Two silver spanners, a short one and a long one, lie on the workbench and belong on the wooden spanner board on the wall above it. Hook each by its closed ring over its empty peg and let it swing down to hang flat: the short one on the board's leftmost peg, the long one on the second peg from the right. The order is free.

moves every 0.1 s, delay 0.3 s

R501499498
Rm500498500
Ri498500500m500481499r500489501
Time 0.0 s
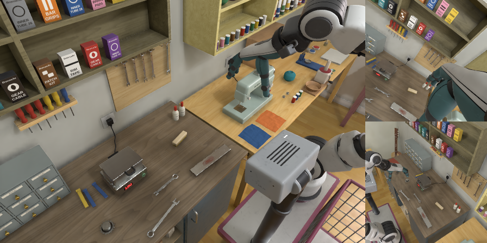C545 R546599385500600500432500573096t515488623i521606624m504606625r487607622e649583334

R500499499i496500500m500456485r500458494
Ri495500500m502446462r502437467
Rm502461457r503451448
Ri498500500m502484470r502480459
Rr501497481
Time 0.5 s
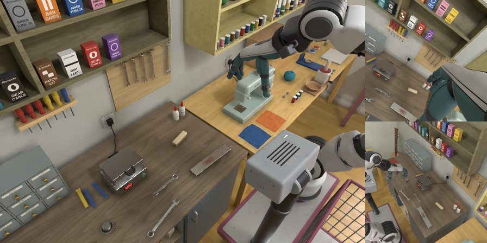C545 R546599385500600500432500573080t515488623i517606624m504560608r488561612e649583334

Rm500499494r500499493
Rt500501500i500499500m500500496r500500494
R496499498t500512501i500489501m500500497r500501496
R488501497t500515501i500487501
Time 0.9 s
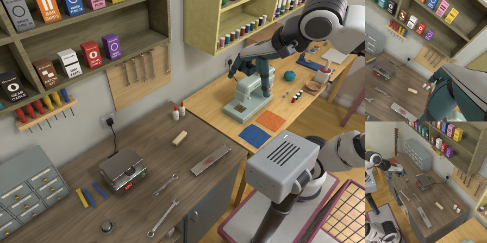C545 R546599385500600500432500573072t515488623i515605624m506544577r490539570e649583334

R475505496t500513498i500485494
R462509495499500499500t500511493i500486487
R453514494498500497500t501513484i501487484
R449519494497500496500t501510485i501490489
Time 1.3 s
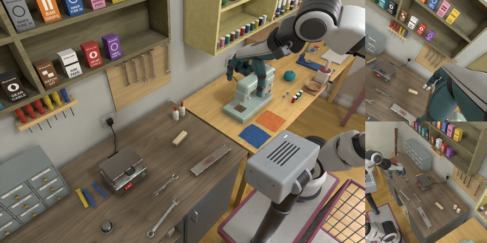C545 R540600384500600500432500573049t515503624i515590624m506544574r490540566e645581336

R451524494496500495500t501510490i501490495
R453529495496500495500t500509497i500495500
R458534495496500495500t500506498i501496498m500500499r500500499
R462539495496500495500t500503500i500497500m500499500r500499500
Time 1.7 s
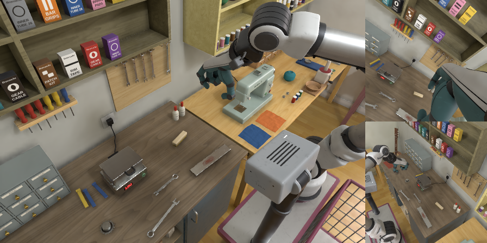C545 R519609382507600496432508573027t517517608i517574608m506544574r490540566e628573346

R469543496496500496500t500501500m500499500r500500501
R475548497497500497500i500499501m500500501r500500501
R483550497497500498500t500502499i500496499m500501500r500501500
R489552498498500499500t501509497i502491496m500500497r500500497
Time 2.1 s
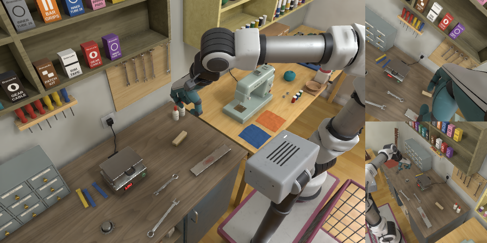C545 R502626380515598490434518573018t517523607i517569608m506543574r490540566e611567365

R494555499498500499500t501501500i500501500m500501500r500500499
R497555499t500499501m500500501r500500501
R499554501500499500500i499505502
R498553502r500500501
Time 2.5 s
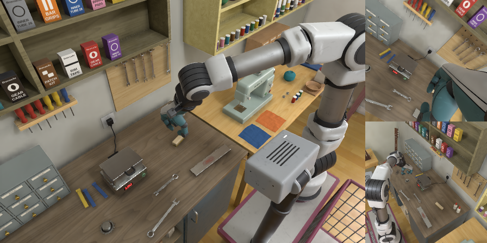C545 R496649380518597486434522572010t517529605i518564606m506543573r490540565e598568386

R497554503500499502500e470511525
R496553503501499503500e469513522
R495553505502499503500e466514518
R494554506502499503500e463517514
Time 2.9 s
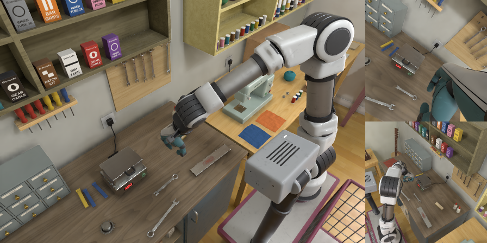C545 R495674381518597486433522571016t517526607i517568608m506544574r490540566e587572397

R493552507503499504500e463518512
R493553508503499505500e460522511
R492552509503499505500e459525510
R490551510504498505500e458528510
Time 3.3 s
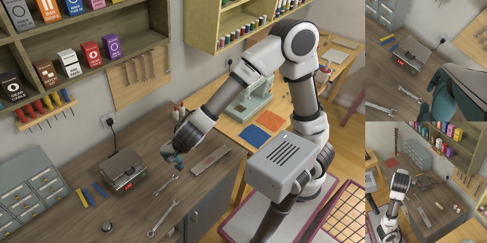C545 R492698384513599490431517571016t517525607i517569608m506544574r490540566e571579404

R489551510503498505500e458533513
R488549511502500504500
R489545511
R490536510501500501500
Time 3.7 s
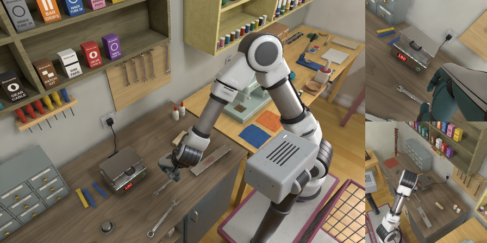C545 R487721388507600494428509569016t517525607i517569608m506544574r490540566e553592409

R493527508
R495518505
R497512504
hold
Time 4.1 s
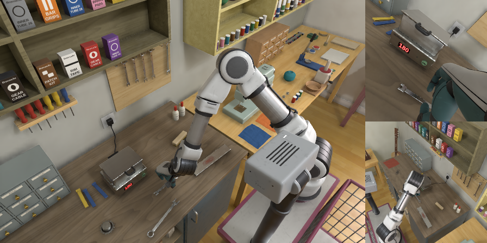C545 R483738393506600495428508569016t517525607i517569608m506544574r490540566e540605414

hold
hold
hold
hold
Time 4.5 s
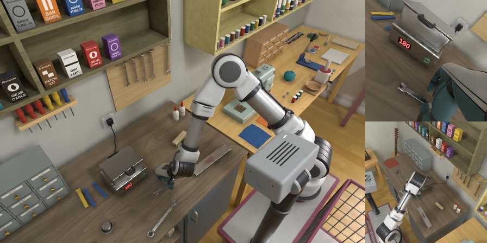C545 R482741394505600495429507570016t517525607i517569608m506544574r490540566e538608415

R501497499
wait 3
R500500499
R500502500
R500504501500500501500
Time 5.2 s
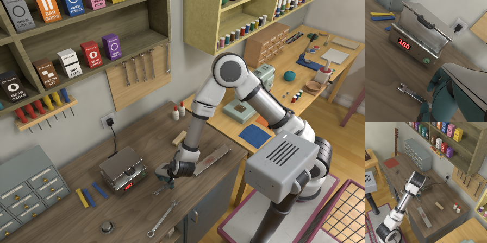C545 R482741394505600495429507570016t517525607i517569608m506544574r490540566e539608415

R500504501
R500504500
R500504500500499500500
R500504500
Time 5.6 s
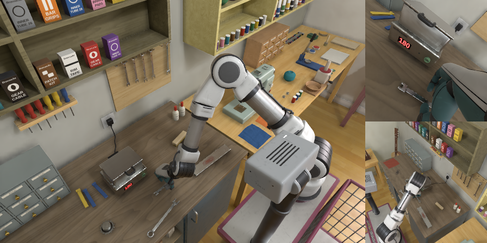C545 R482743394505600495428507570016t517525607i517569608m506544574r490540566e538609416

R501504500
R501505499
R501505499
R500504500
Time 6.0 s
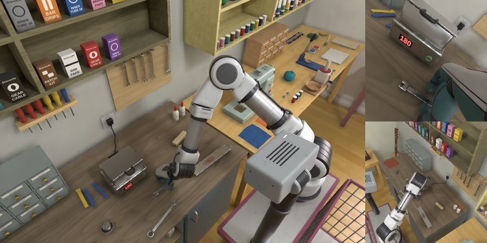C545 R482745394505600495428507569016t517525607i517569608m506544574r490540566e536611417

R500504500
R501498499
hold
hold
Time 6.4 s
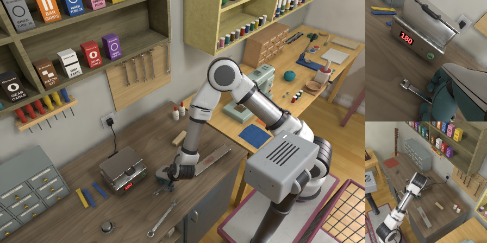C545 R482747394504600495428506569015t517525607i517567606m506544574r490540566e535613417

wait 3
R500499500t500505500i500495500
Rt501505500
Ri501495500
Ri500495500
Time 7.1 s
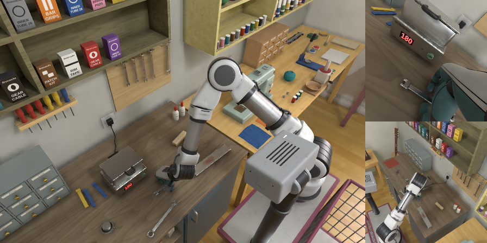C545 R482747394505600495428507569015t517526607i517568608m506544574r490540566e535613417

Rt500501500i501495500
Rt500502500i501495500
Rt500503500i501495500
Rt500504499i500495500
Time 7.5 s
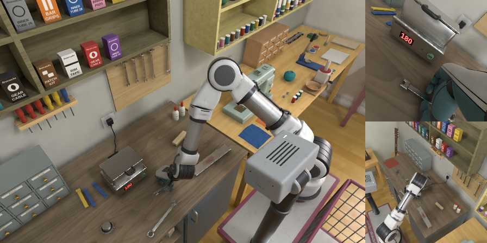C545 R482747394505600495428507569007t518531607i518562608m506543574r490540566e535613417

Ri500495500
Rt500503500i500495500
Rt500500499i500499499
Rt501503498i501497498m500500498r500500498
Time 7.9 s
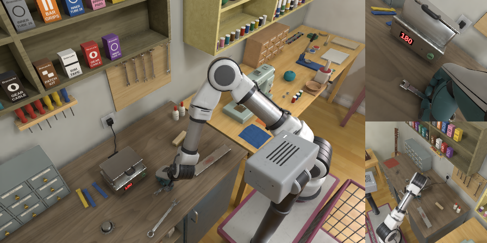C545 R482747394505600495428507569001t518534606i519556608m506543574r490540566e535613417

Rt500506496i501495496m500500497r500500497
Ri501494497m500500497r500500497
Rt500508496i501493496m500500497r500500497
R501500500m500500497r500500497
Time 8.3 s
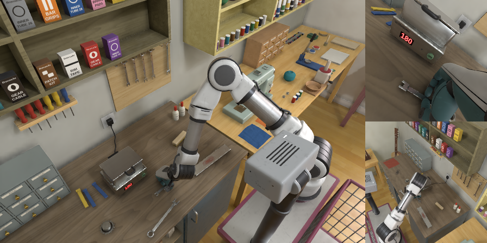C545 R482747394505600495428507569001t518534606i519555608m506543573r490540565e535613417

Rm500500497r500500497
Rm500500497r500500497
hold
Rm500500497r500501497
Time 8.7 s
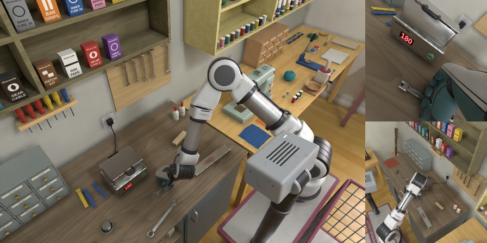C545 R482747394505600495428507569000t517534606i519555608m506544569r490540561e535613417

hold
Rm500500497
Rm500501498r500501499
R500499499
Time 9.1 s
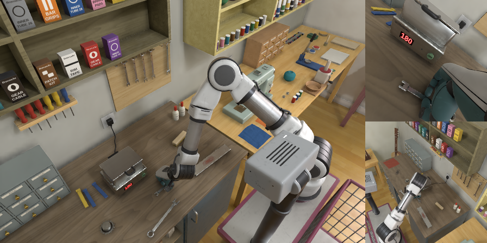C545 R482747394505600495428507569000t517534606i519555608m506544566r490541558e535613417

R500497499
R501494499
R501491500
R500487500
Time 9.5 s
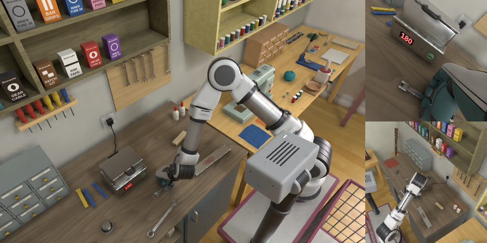C545 R482747394505600495428507569001t517534606i519555608m506545563r490542556e536612417

R500485499
R501485499
R501486499
R501490499
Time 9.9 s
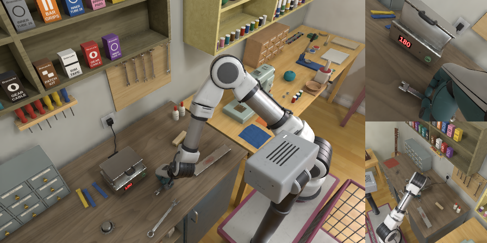C545 R482742394505600495428507569001t517534606i519555608m506545563r490542556e538609416

hold
hold
hold
hold
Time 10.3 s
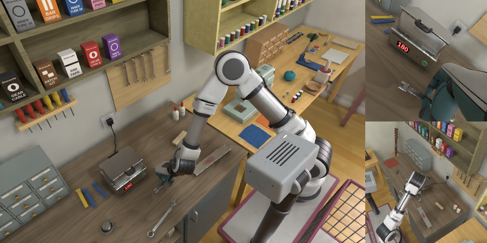C545 R482738394505600495428507569001t517534606i519555608m506545563r490542556e541605415

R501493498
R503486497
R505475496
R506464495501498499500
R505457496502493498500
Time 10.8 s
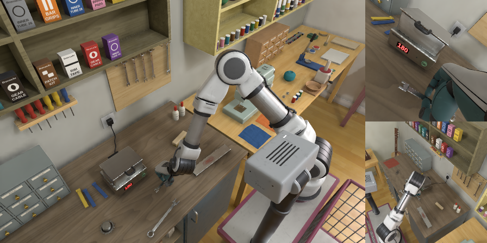C545 R482736394505600495428507569001t517534606i519555608m506545563r490542556e542603415

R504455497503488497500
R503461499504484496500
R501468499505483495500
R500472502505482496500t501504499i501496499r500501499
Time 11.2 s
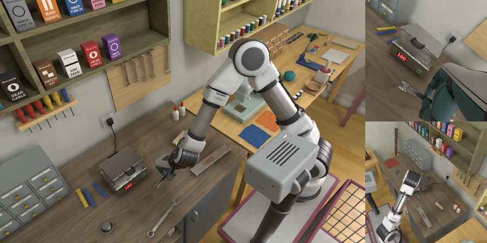C545 R485719392508600499421507562001t517534606i519555608m506545563r490542556e555590409

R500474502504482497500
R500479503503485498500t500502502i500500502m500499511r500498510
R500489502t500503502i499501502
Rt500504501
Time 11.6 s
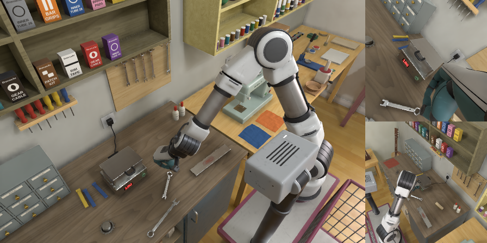C545 R485706393513599508408508539000t518539605i520550606m506545563r490543555e565583407

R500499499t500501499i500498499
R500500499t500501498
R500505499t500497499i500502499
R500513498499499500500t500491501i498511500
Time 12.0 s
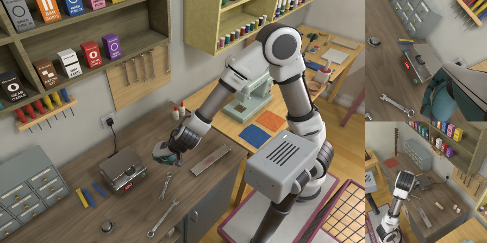C545 R485704394513599510406509533000t517540607i519552608m506543574r490541566e567582406

R499525498497499501500t500489501i498515500
R498535498496498502500t500490500
R498541498495497503500
R499544498494497503500
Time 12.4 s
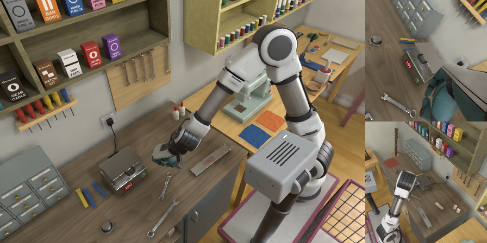C545 R484710394512599508406509532005t517532607i518561608m506544574r490541566e563585409

R499543498494497503500
R499538498495498502500
R500532499497499501500
R500524499499499501500
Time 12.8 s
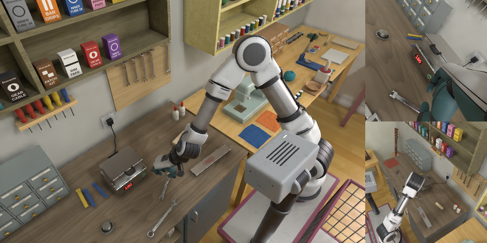C545 R483729393508600501404508527013t517527606i517567608m506544574r490541566e552598421

R500518499
R500511500
R501505499
hold
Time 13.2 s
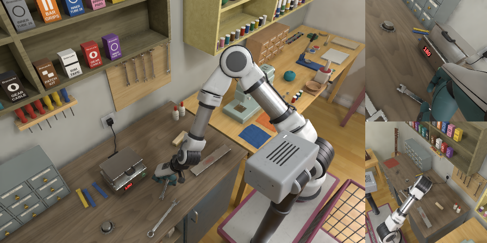C545 R483741393507600498404507526013t517527606i517567608m506544574r490541566e545610429

hold
R500498500
R499500500
R499503500500501500500
R499504500
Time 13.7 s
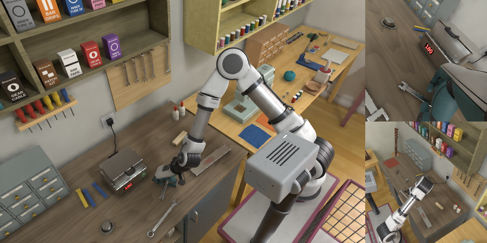C545 R483743393507600498404507526013t517527606i517567608m506544574r490541566e544611430

R500504499501501501500
R500505499
R500505499
R500504500
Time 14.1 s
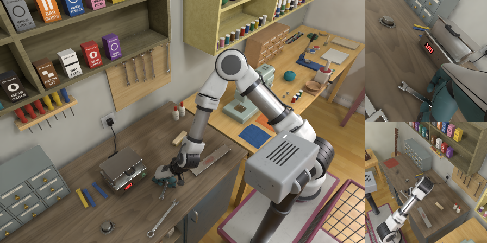C545 R482745393506600498404507527013t517527606i517567608m506544574r490541566e543614431

R501504499
R501505499
R501498499
hold
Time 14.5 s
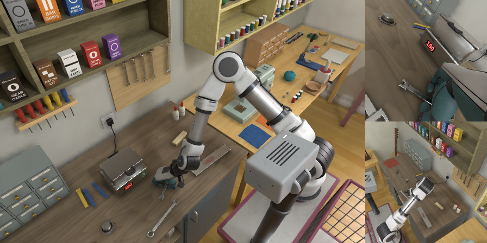C545 R482747393506600499404506527013t517527606i517567607m506544574r490541566e542616432

hold
hold
hold
hold
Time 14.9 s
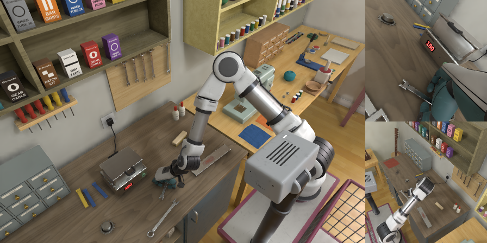C545 R482747393506600499404506527014t517527606i517567608m506544574r490541566e542616432

Rt500505500i500495500
hold
Ri500495500
Ri500495500
Rt500501500i500495500
Rt500502500i500495500
Rt500503500i500495500
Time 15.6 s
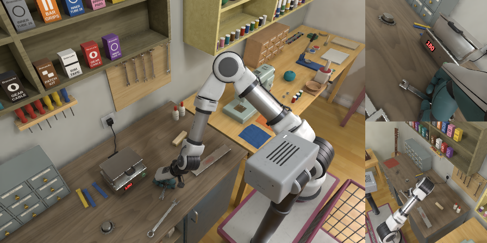C545 R482747393506600499404506527006t517532606i518562608m506544574r490541566e542616432

Rt500504500i500495500
Ri501495500
Rt500500499i500498499
R501500499t501503497i501496497m500500499r500500499
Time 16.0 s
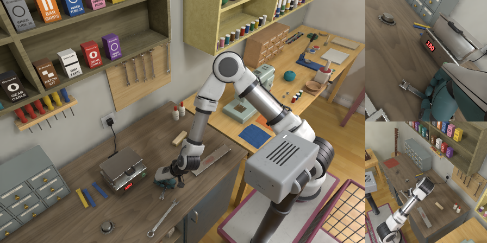C545 R482747393506600499404506527001t517534607i519556608m506544574r490541566e542616432

Rt501506496i501494495m500500497r500500497
Rt501507496
Rm500500497r500500497
Rm500500497r500500497
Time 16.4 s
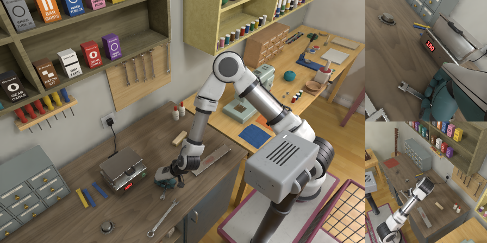C545 R482747393506600499404506527000t517534606i519555608m506544573r490541565e542616432

Rt501506497m500500497
R500500500m500500497r500500497
hold
Rm500500497r500501497
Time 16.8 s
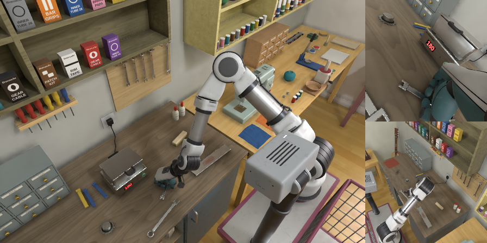C545 R482747393506600499404506527000t517534606i519555608m507544569r490541561e542616432

hold
Rm500500497r500501498
hold
hold
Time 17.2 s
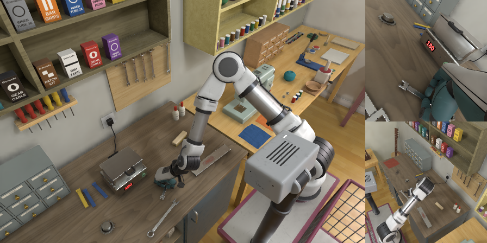C545 R482747393506600498404506527000t517534606i519555608m507544566r490541558e542616432

R501498499m500501499r500501499
R501495499
R500492499
R500489500
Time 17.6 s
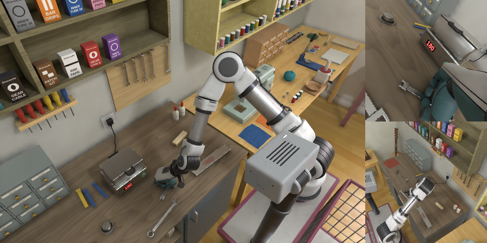C545 R482747393506600499404506527001t518534606i519555608m507544563r490542556e542616432

R500486500
R500485499
R500486499
R501488500
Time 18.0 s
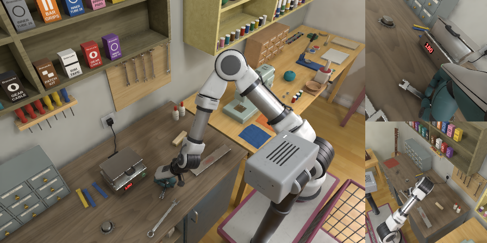C545 R482743393506600498404506527001t518534607i519555608m507545563r490543556e544612430

R501492500
hold
hold
R500499499
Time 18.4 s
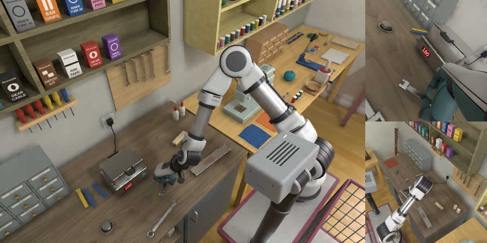C545 R482738393506600498404506527001t518534607i519555608m507545563r490543556e547608429

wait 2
R502493499
R503486498
R505474496
R506463495501498499500e523465477
R507456497504493498500e529459468
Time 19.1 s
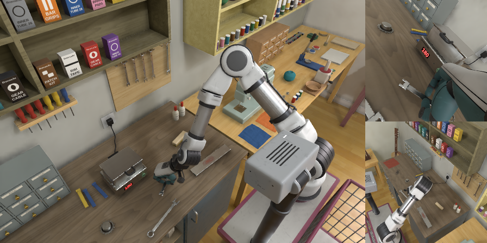C545 R483737393506600499404506527001t518534607i519555608m507545563r490543556e548606428

R506455498507488498500e531460465
R504460499508484498500e529467467
R502467501508483499500e524475472
R501472502508483499500e520481478
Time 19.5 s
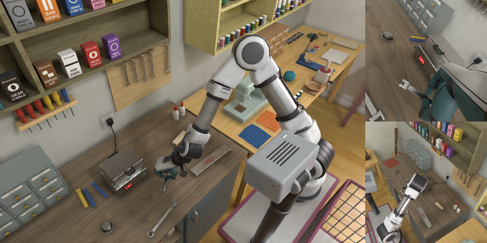C545 R485721392508600503402507521001t518534607i519555608m507545563r490543556e560589416

R500473503509483499500
R499474505509483500500
R499474506508482500500
R499475509508482501500
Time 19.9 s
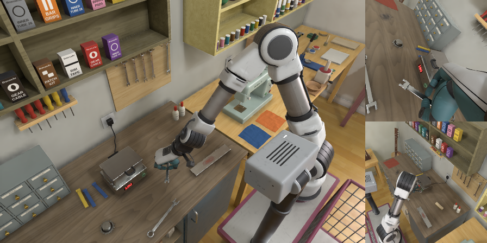C545 R486707393507598517400508497001t518534607i519555608m507545563r490543556e570580405

R497475511508483502500
R496476513508483502500t500507496i501494497
R495475515508482503500
R494477518508483504500
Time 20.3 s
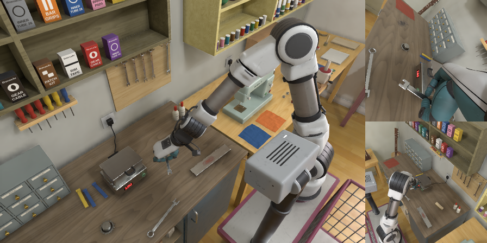C545 R485697397499595530404508472001t518534607i519555608m507545563r490543556e578576401

R492478521508483505500
R490480523508483506500
R488481527508484507500
R486482529508485509500
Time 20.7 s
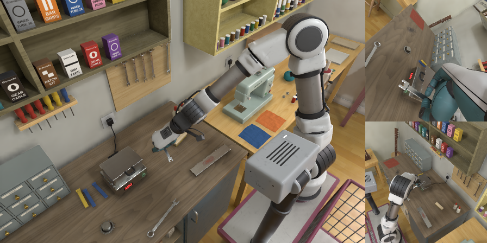C545 R481686405486591539414508449001t517534606i519555608m507545563r490543556e585576412

R486484531509487511500
R484485534509488513500
R482488533509490513500
R483490533509493513500
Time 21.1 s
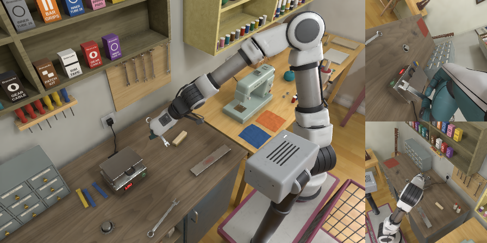C545 R475678417465583544427506432001t517534606i519555608m507545563r490543556e591581427

R483487528509495513500
R482486530510498515500
R482489532511500516500
R481488530512502516500
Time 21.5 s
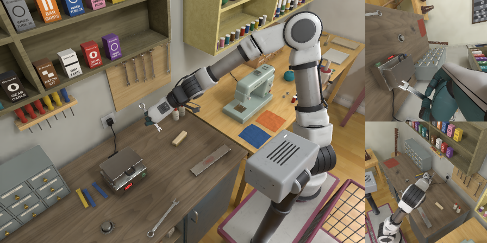C545 R467673432445568548436503423001t517534606i519555608m507545563r490543556e587579420

R481489530512504515500
R481491528512505514500
R480491527513506514500
R478491527513506513500
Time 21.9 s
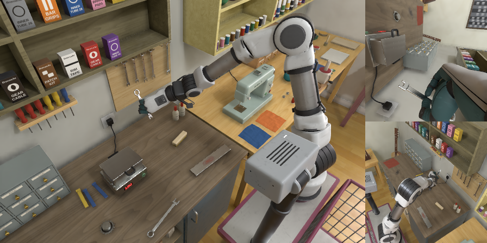C545 R458668446432545558435500424001t517534606i519555608m507545563r490543556e579581418

R476491529512506512500
R477491528509505509500
R478491524506503505500
R483493517503501502500
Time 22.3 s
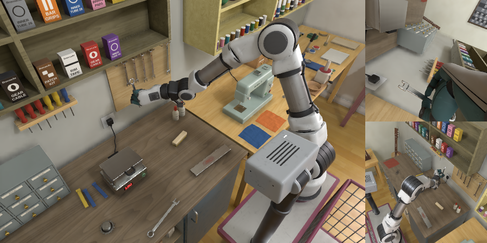C545 R449663460431520570429500430001t517534606i519555608m507545563r490543556e569587420

R488494511
R493496507
hold
hold
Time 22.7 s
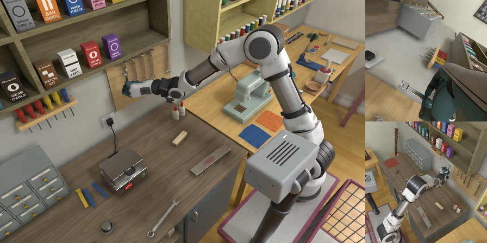C545 R440660470433510573426501432001t517534606i519555608m507545563r490543556e564591424

hold
hold
hold
R500498498
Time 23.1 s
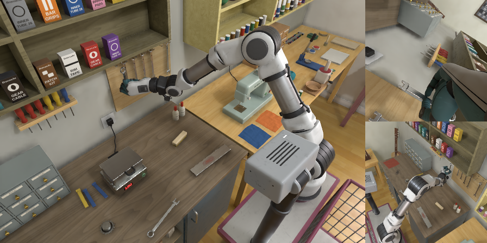C545 R439660471433510573426501432001t517534606i519555608m507545563r490543556e563592425

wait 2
R500499499
R496498503
R491497508
R489496511
R490496511e496509510
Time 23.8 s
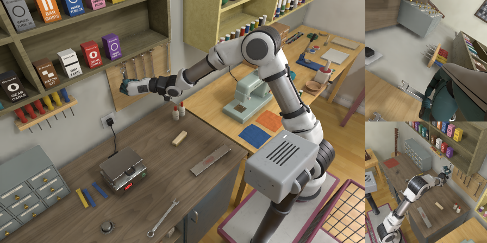C545 R438660472433510573426501432001t517534606i519555608m507545563r490543556e563592425

R491497508e496509509
R493498507e496507507
R495499505e496506505
R495500505e495507505
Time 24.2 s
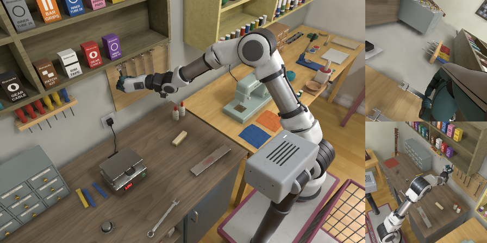C545 R433659477433510573426501432001t517534606i519555608m507545563r490543556e561596428

R495501504e495507505
R495501504e495507505
R495502505501500501500e495507505
R495501505e495508505
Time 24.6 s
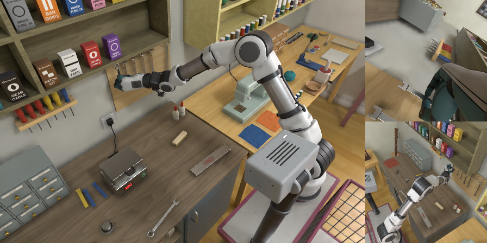C545 R431660479433510573426501432001t517534606i519555608m507545563r490543556e559598430

R494501505e495508505
R493501506e494509506
R494502505500500501500
R497502502
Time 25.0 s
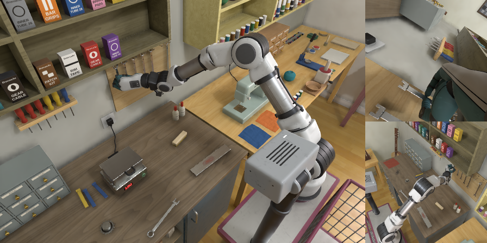C545 R428661482433509573426501432001t517534606i519555608m507545563r490543556e557601432

hold
R500499499
hold
hold
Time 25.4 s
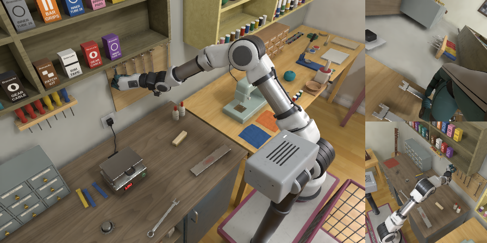C545 R426662484433508573426500432001t517534606i519555608m507545563r490543556e556603434

Rt500505497i501495497
Rt500502499i500498499
Rt500499500i500501500
Rt500496500i500503500
Rt500494500i499506500
Rt500498500i499507500m500499504r500499503
Rm500499506r500499505
Ri500502500m500500506r500499505
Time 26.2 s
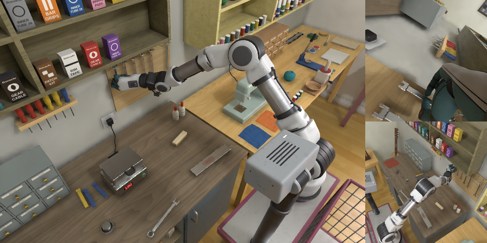C545 R426662484433508573426500432006t517530606i518559608m507545563r490543556e556603434

Rm500500506r500499506
Rm500500505r500499505
Rr500499504
Rm500500502
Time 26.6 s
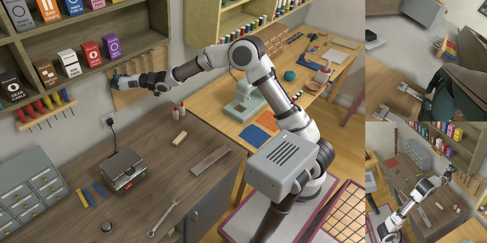C545 R426662484433508573426500432008t517531606i518563608m507544570r490541562e556603434

hold
hold
R506498494t500496500i499504500
R512498487
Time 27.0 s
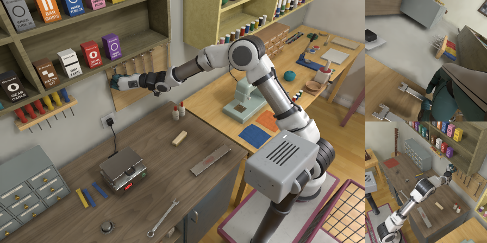C545 R426662484433508573426500432008t517531606i518563608m507544574r490540566e556603434

R521498476
R529500466500501500500
R533501459499503502500
R532502456497506504500
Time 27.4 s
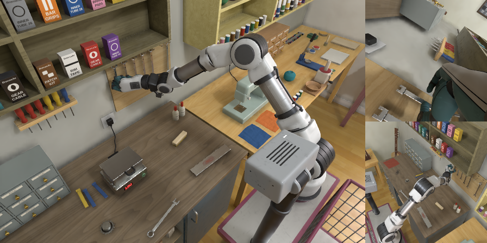C545 R431662478432508573426500432013t517527606i517567608m507544574r490540566e558599430

R529503457495510507500
R526504458493513509500
R522505461492514510500e494496482
R519504464492513511500
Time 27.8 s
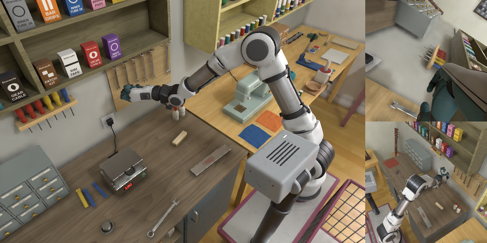C545 R445663461438507578421492439014t517527606i517567608m507544574r490540566e562589419

R518505464491512511500
R516506463490512511500
R516507461489511511500
R516507460488510511500
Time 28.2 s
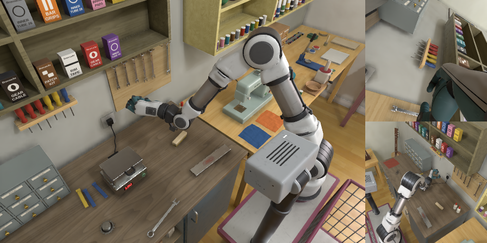C545 R455666445453510588414472457014t517527606i517567608m507544574r490540566e559588411

R515507460488510511500
R513508459487509510500
R513510457485508509500e485508490
R512509457484507509500e487508492
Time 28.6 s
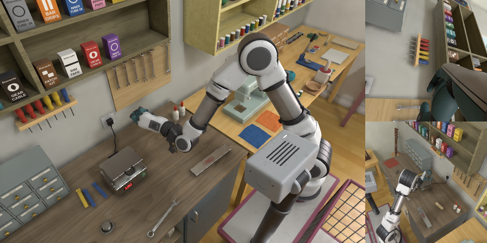C545 R462670429465519592415452477014t517527606i517567608m507544574r490540566e553590405

R511510458484505507500
R510510458483504505500
R509511458482504504500
R508512460482503503500
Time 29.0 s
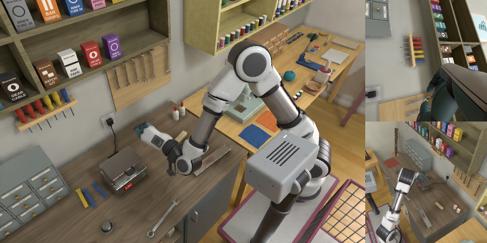C545 R467676410470536588421439498014t517527606i517567608m507544574r490540566e548593400

R507514463482502501500e494505497
R507515465482502499500e494505500
R507516467482502498500e495504501
R507517469481501497500
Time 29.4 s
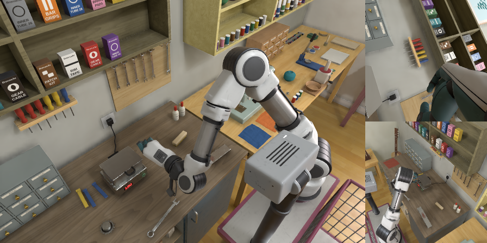C545 R471682392472558576424438519014t517527606i517567608m507544574r490540566e545594397

R506519472481501497500
R506520475482501496500
R505521477482501494500
R505522478482501493500e494510514
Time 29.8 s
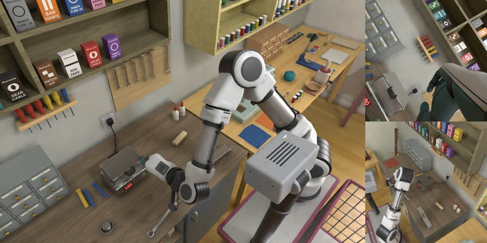C545 R474691378476578558422449537014t517527606i517567608m507544574r490540566e543596397

R505523480482501493500
R505524483482501493500
R504525485483502492500
R503527486483502492500
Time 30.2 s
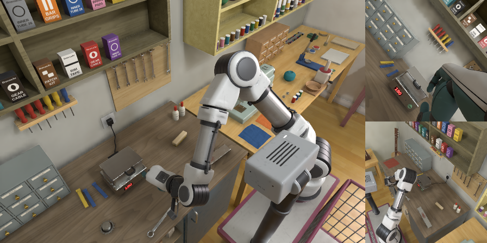C545 R476702368485592535419468550014t517527606i517567608m507544574r490540566e540600402

R504532486483502492500e487524521
R504537487484502491500e484530522
R504543488488502493500e480534515
R505547490491501495500e478537508
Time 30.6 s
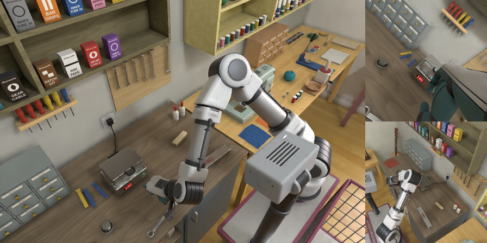C545 R478716361497599510419492557014t517527606i517567608m507544574r490540566e536608410

R505543492e480533502
R503533495e484526498
R503524497500500500500
R502517498
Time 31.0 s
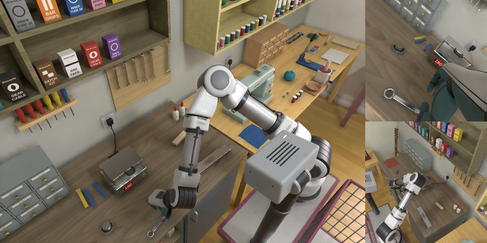C545 R480735356506600497420506559014t517527606i517567608m507544574r490540566e527623413

R501508499
hold
hold
hold
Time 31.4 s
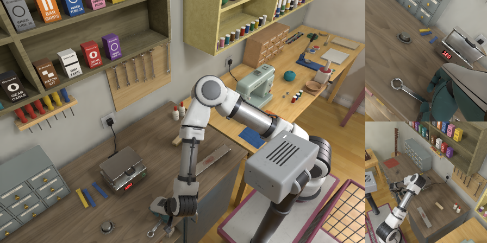C545 R480743355506600497420507559014t517527606i517567608m507544574r490540566e523629412

hold
hold
hold
R501499500
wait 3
R501500500
R501502500499500500500
R501504500
R501504500
R500504500
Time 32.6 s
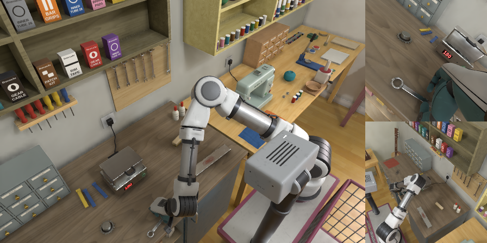C545 R480744355506600496420507559014t517527606i517567608m507544574r490540566e523629412

R500504500
R501504499
R501504499
R501498499
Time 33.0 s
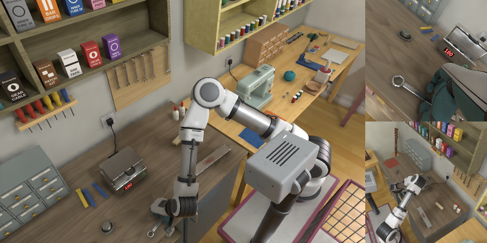C545 R480746355506600496420507559014t517527606i517567608m507544574r490540566e522631412

hold
hold
hold
hold
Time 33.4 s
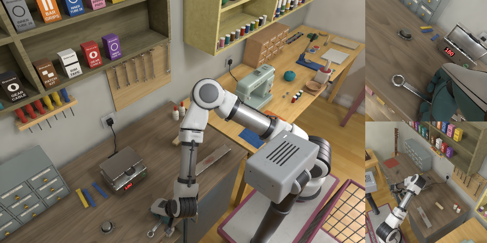C545 R480747355505600496420507559014t517527606i517567608m507544574r490540566e522631412

hold
Rt500505500i501495500
hold
Ri501495500
Rt500502500i500495500
Ri500495500
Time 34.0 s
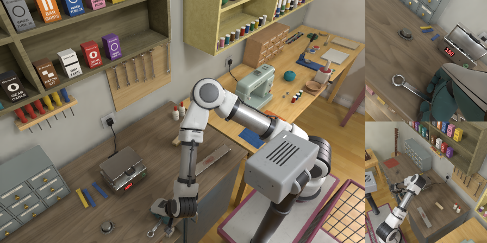C545 R480747355506600496420507559008t517530606i518564608m507544574r490540566e522631412

Rt500502500i500495500
Rt500503500i501495500
Rt500504500i501495500
Ri501495500
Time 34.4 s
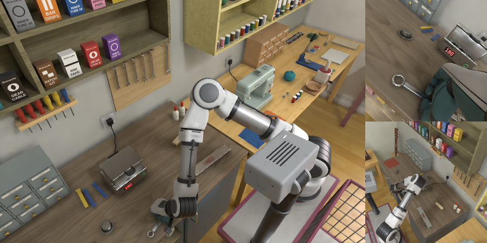C545 R480747355506600496420507559003t517533606i518558608m507544574r490540566e522631412

Rt500500499i500498499
Rt501503497i501496497m500500498r500500498
Rt501507495i501494495m500500497r500500497
R501500499m500500497r500500497
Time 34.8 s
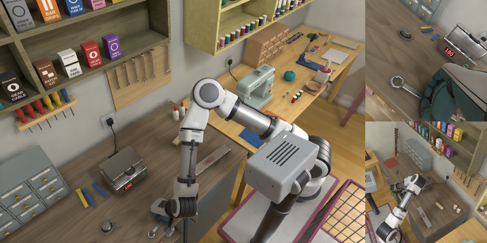C545 R480747355506600496420507559000t517534607i519555609m507544574r490540566e522631412

Rt501508496i501492496m500500497r500500497
R501500500m500500497r500500497
Rm500500497r500500497
Rm500500497r500501497
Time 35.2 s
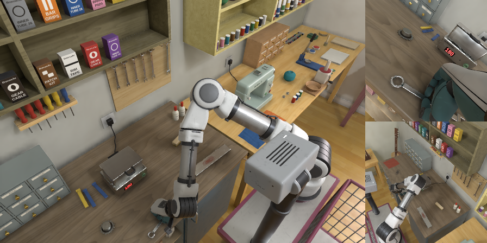C545 R480747355506600496420507559000t517534606i519555608m507544570r490540562e522631412

hold
Rm500500497r500501497
hold
Rm500500497r500501498
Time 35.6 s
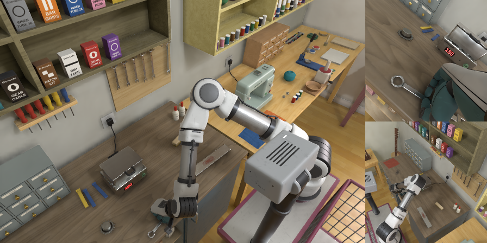C545 R480747355506600496419507559000t517534607i519555608m507544567r490541558e522631412

hold
R501498500
R501495500m500501499r500501500
R500491499
R500487499
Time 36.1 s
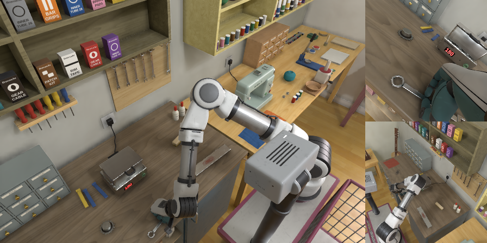C545 R480747355506600496419507559000t517534607i519555608m507544563r490542556e522631412

R501485500
R501485500
R500486499
R501490499
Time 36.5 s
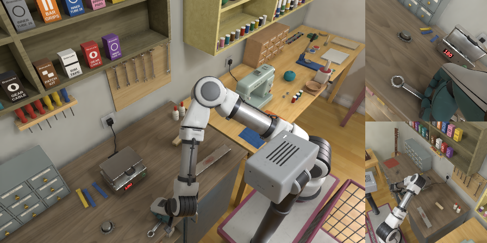C545 R480743355506600496419507559001t517534607i519555609m507545562r490543556e524627412

hold
hold
R500498500
hold
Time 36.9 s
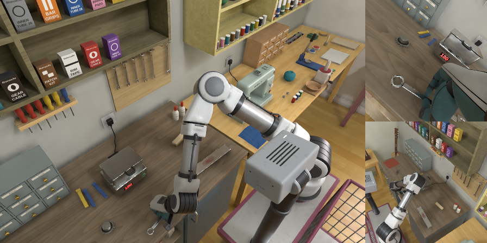C545 R480739355506600496420507559001t517534607i519555609m507545562r490543556e526624412

R500496500
R500491501e503497504
R500483505e508491507
R499473510e515482509
R498463514500502501500e522474511
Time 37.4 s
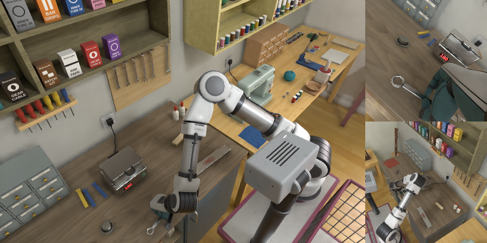C545 R480738355506600496419507559001t517534607i519555609m507545562r490543556e527623413

R498457520499505503500e528469513
R499453524499508505500e533467513
R501456528499511507500e533469511
R502461529499514508500e532472509
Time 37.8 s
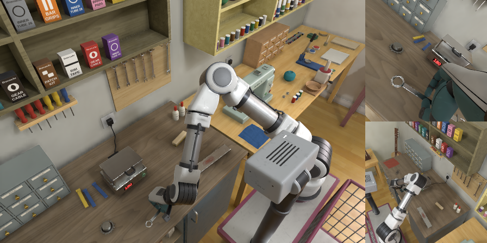C545 R479725361504600495421506561001t517534607i519555609m507545562r490543556e536612417

R504466529499515509500
R504470528499515510500
R505472529499516510500
R506474531500516510500e525483502
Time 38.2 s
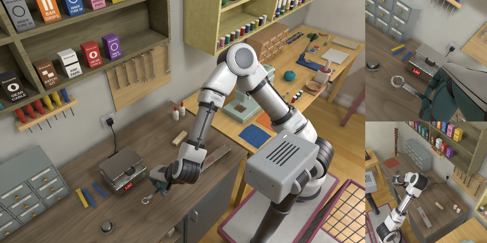C545 R479707373492599493433500574001t517534607i519555609m507545562r490543556e550600421

R507476532501515510500
R507477534501515510500
R507479534501515510500
R508480536502515511500e520489500
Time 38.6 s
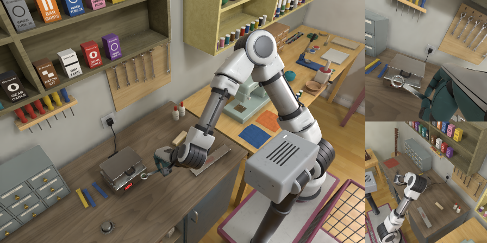C545 R481696387476597496453491588001t517534607i519555609m507545562r490543556e562591422

R508482536502515511500
R509483538502515511500
R510485539503514511500
R510486540503514512500e513495502
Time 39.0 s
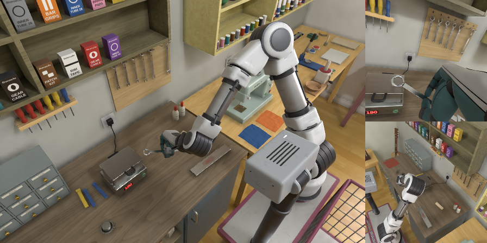C545 R483687403461592505475484596001t517534607i519555609m507545562r490543556e572586421

R510487540503514512500e510498504
R511489541504514512500e509499505
R511490541504513513500e507500506
R511490542504512514500e506502509
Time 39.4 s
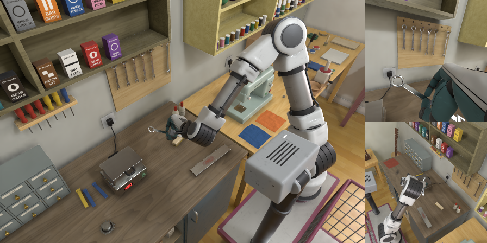C545 R487681421448583518500479598001t517534607i519555609m507545562r490543556e578583422

R511491542505512514500e505504511
R511492542505511513500e503506513
R510492542504511514500
R509491543504510515500
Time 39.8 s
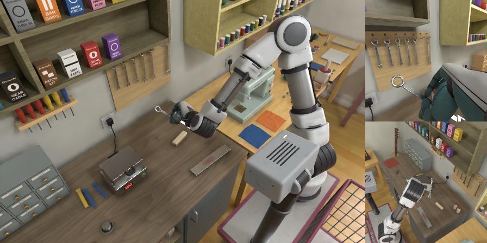C545 R491676440437570533523476594001t517534607i519555609m507545562r490543556e582583425

R508491544505510515500
R507491544505509516500e502512521
R506491544504509516500e503514523
R505491543503508516500e503514522
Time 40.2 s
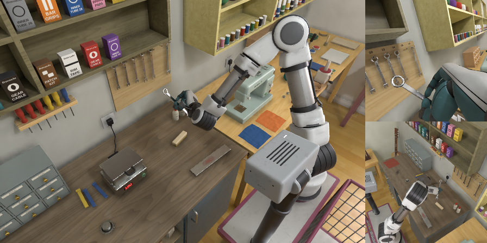C545 R495673460430553547542477588001t517534607i519555609m507545562r490543556e583586431

R503491544504508517500e502515522
R501491545504507517500e501517522
R498490546503506516500e501518522
R495489546502506515500e501518521
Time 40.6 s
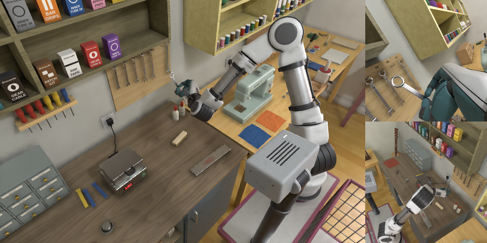C545 R497669481426533559558485580001t517534607i519555609m507545562r490543556e585592441

R491489543501505511500e499517518
R488489539501503507500
R486490531501501505500
R487492520
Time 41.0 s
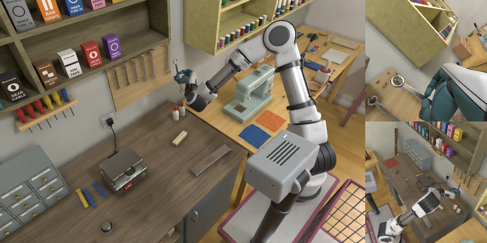C545 R496664501427514567567497574001t517534607i519555609m507545562r490543556e585599449

R489494512
R493495507
R497497502
R499498499
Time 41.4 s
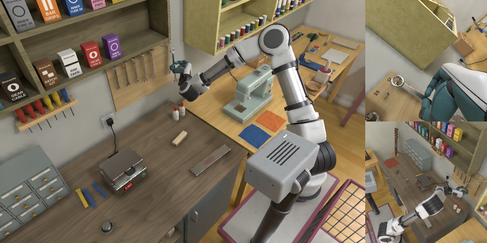C545 R490661514428509569569500572001t517534607i519555609m507545562r490543556e584603452

Ri502491494
hold
hold
hold
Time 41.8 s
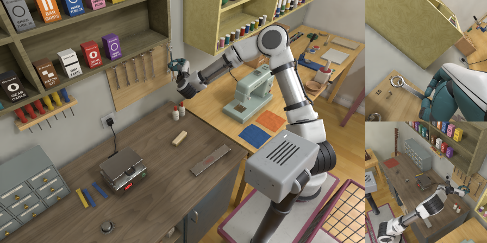C545 R489660516428509568569500573001t517534607i519555609m507545562r490543556e583603452

R499498497
hold
hold
hold
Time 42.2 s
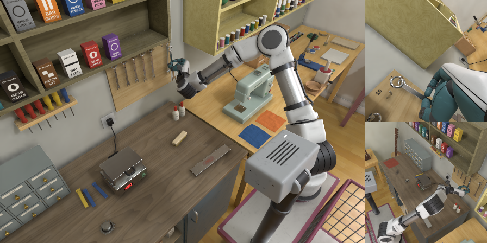C545 R489660516428509568569500573001t517534607i519555608m507545562r490543556e583603452

R496498503
R491499508
R488500511
R488499512
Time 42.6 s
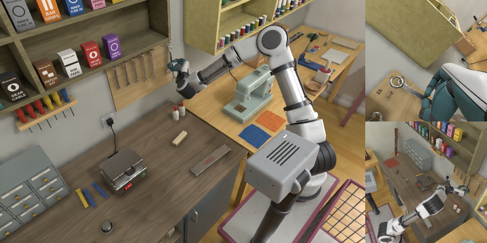C545 R488660516428509568569500573001t517534607i519555608m507545562r490543556e583604452

R489498511
R491499509
R492499506e496509506
R493498505
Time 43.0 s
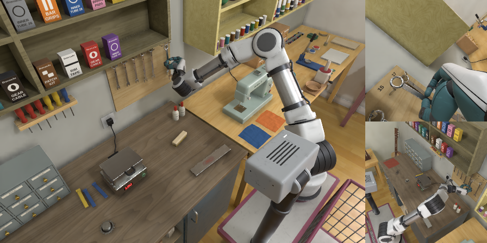C545 R483661522428509569569500573001t517534607i519555608m507545562r490543556e579607454

R495499504
R495500503
R495502503
R495502504
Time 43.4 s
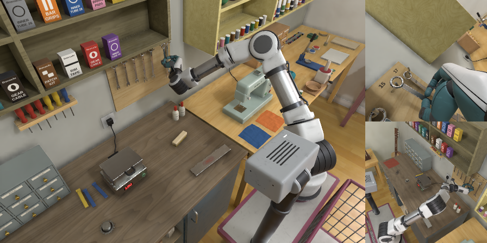C545 R480661525428509569569500573001t517534607i519555608m507545562r490543556e578610456

R495501505501500501500
R494501505501500502500
R492501505501500503500
R491501505502500504500
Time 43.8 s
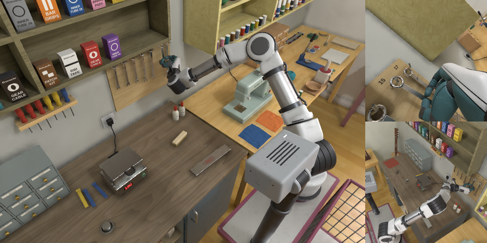C545 R478663527428508569569500573001t517534607i519555608m507545562r490543556e576613457

R493502504
R496502503501500502500
hold
R499499499
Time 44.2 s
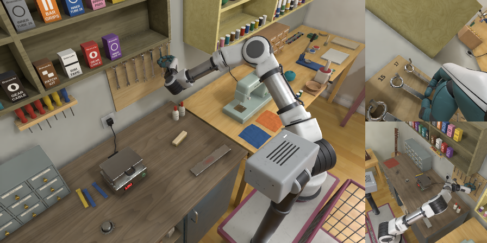C545 R474664530427504569569502573001t517534607i519555608m507545562r490543556e573617459

hold
hold
Rt500506497i501494496
Rt500502499i500498499
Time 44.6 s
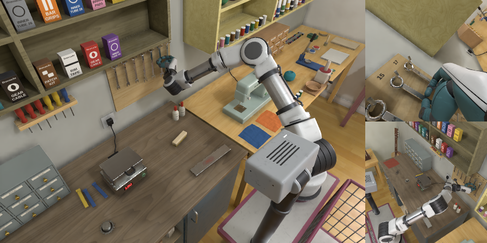C545 R474664531427503569569502573001t517534607i519555608m507545562r490543556e572618459

Rt500499500i500501500
Rt500497500i500503500
Rt500494500i500506500
Rt499486501i498518500m500499505r500498504
Rt497481505i497523502m500499506r500499505
Rt498487502m499500507r500499505
Ri498508501m499500506r500499505
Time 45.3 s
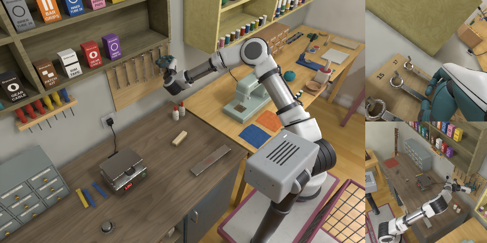C545 R474664531427503569569502573013t517526607i518563609m507544564r490543557e572618459

Rm500500505r500499505
Rr500499504
Rm500500502
hold
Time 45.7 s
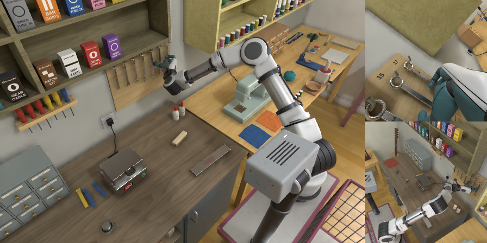C545 R474664531427503569569502573034t515513609i515580610m506544572r490541564e572618459

hold
R501498498
R505498494
R510498489
R519498480
R527498471e516483495
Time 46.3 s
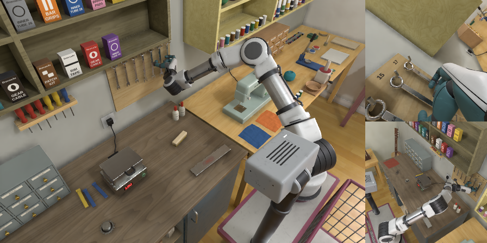C545 R474664530427503569569502573034t515513609i515580610m506544574r490540566e573617459

R533498465e519480493
R536498462e519479491
R535498462e517480490
R530498467
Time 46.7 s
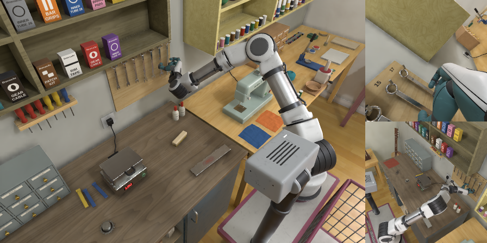C545 R483664521427503569569502573034t515513609i515580610m506544574r490540566e580610456

R523498476
R513499485
R506499492
hold
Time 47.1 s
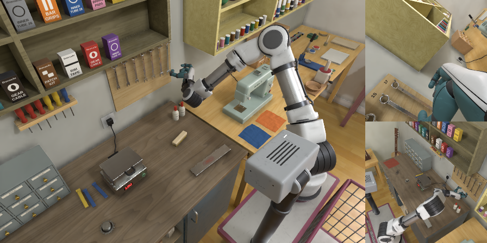C545 R497664506427503568569502573034t515513609i515580610m506544574r490540566e586602452

hold
hold
hold
hold
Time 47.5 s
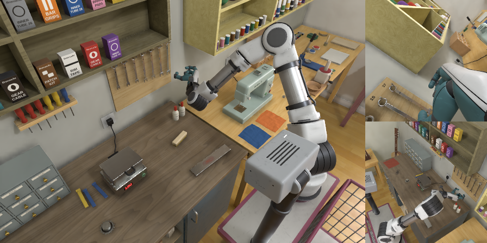C545 R500664504427503569569502573034t515513609i515580610m506544574r490540566e587601451

hold
hold
hold
hold
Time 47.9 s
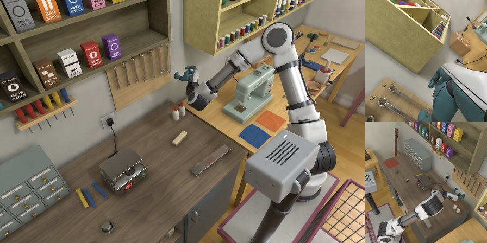C545 R500664504427503569569502573034t515513609i515580610m506544574r490540566e587601451

hold
hold
hold
hold
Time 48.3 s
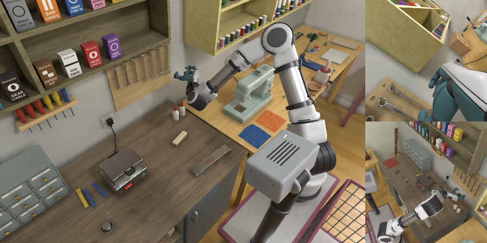C545 R500664504427503569569502573034t515513609i515580610m506544574r490540566e587601451

done
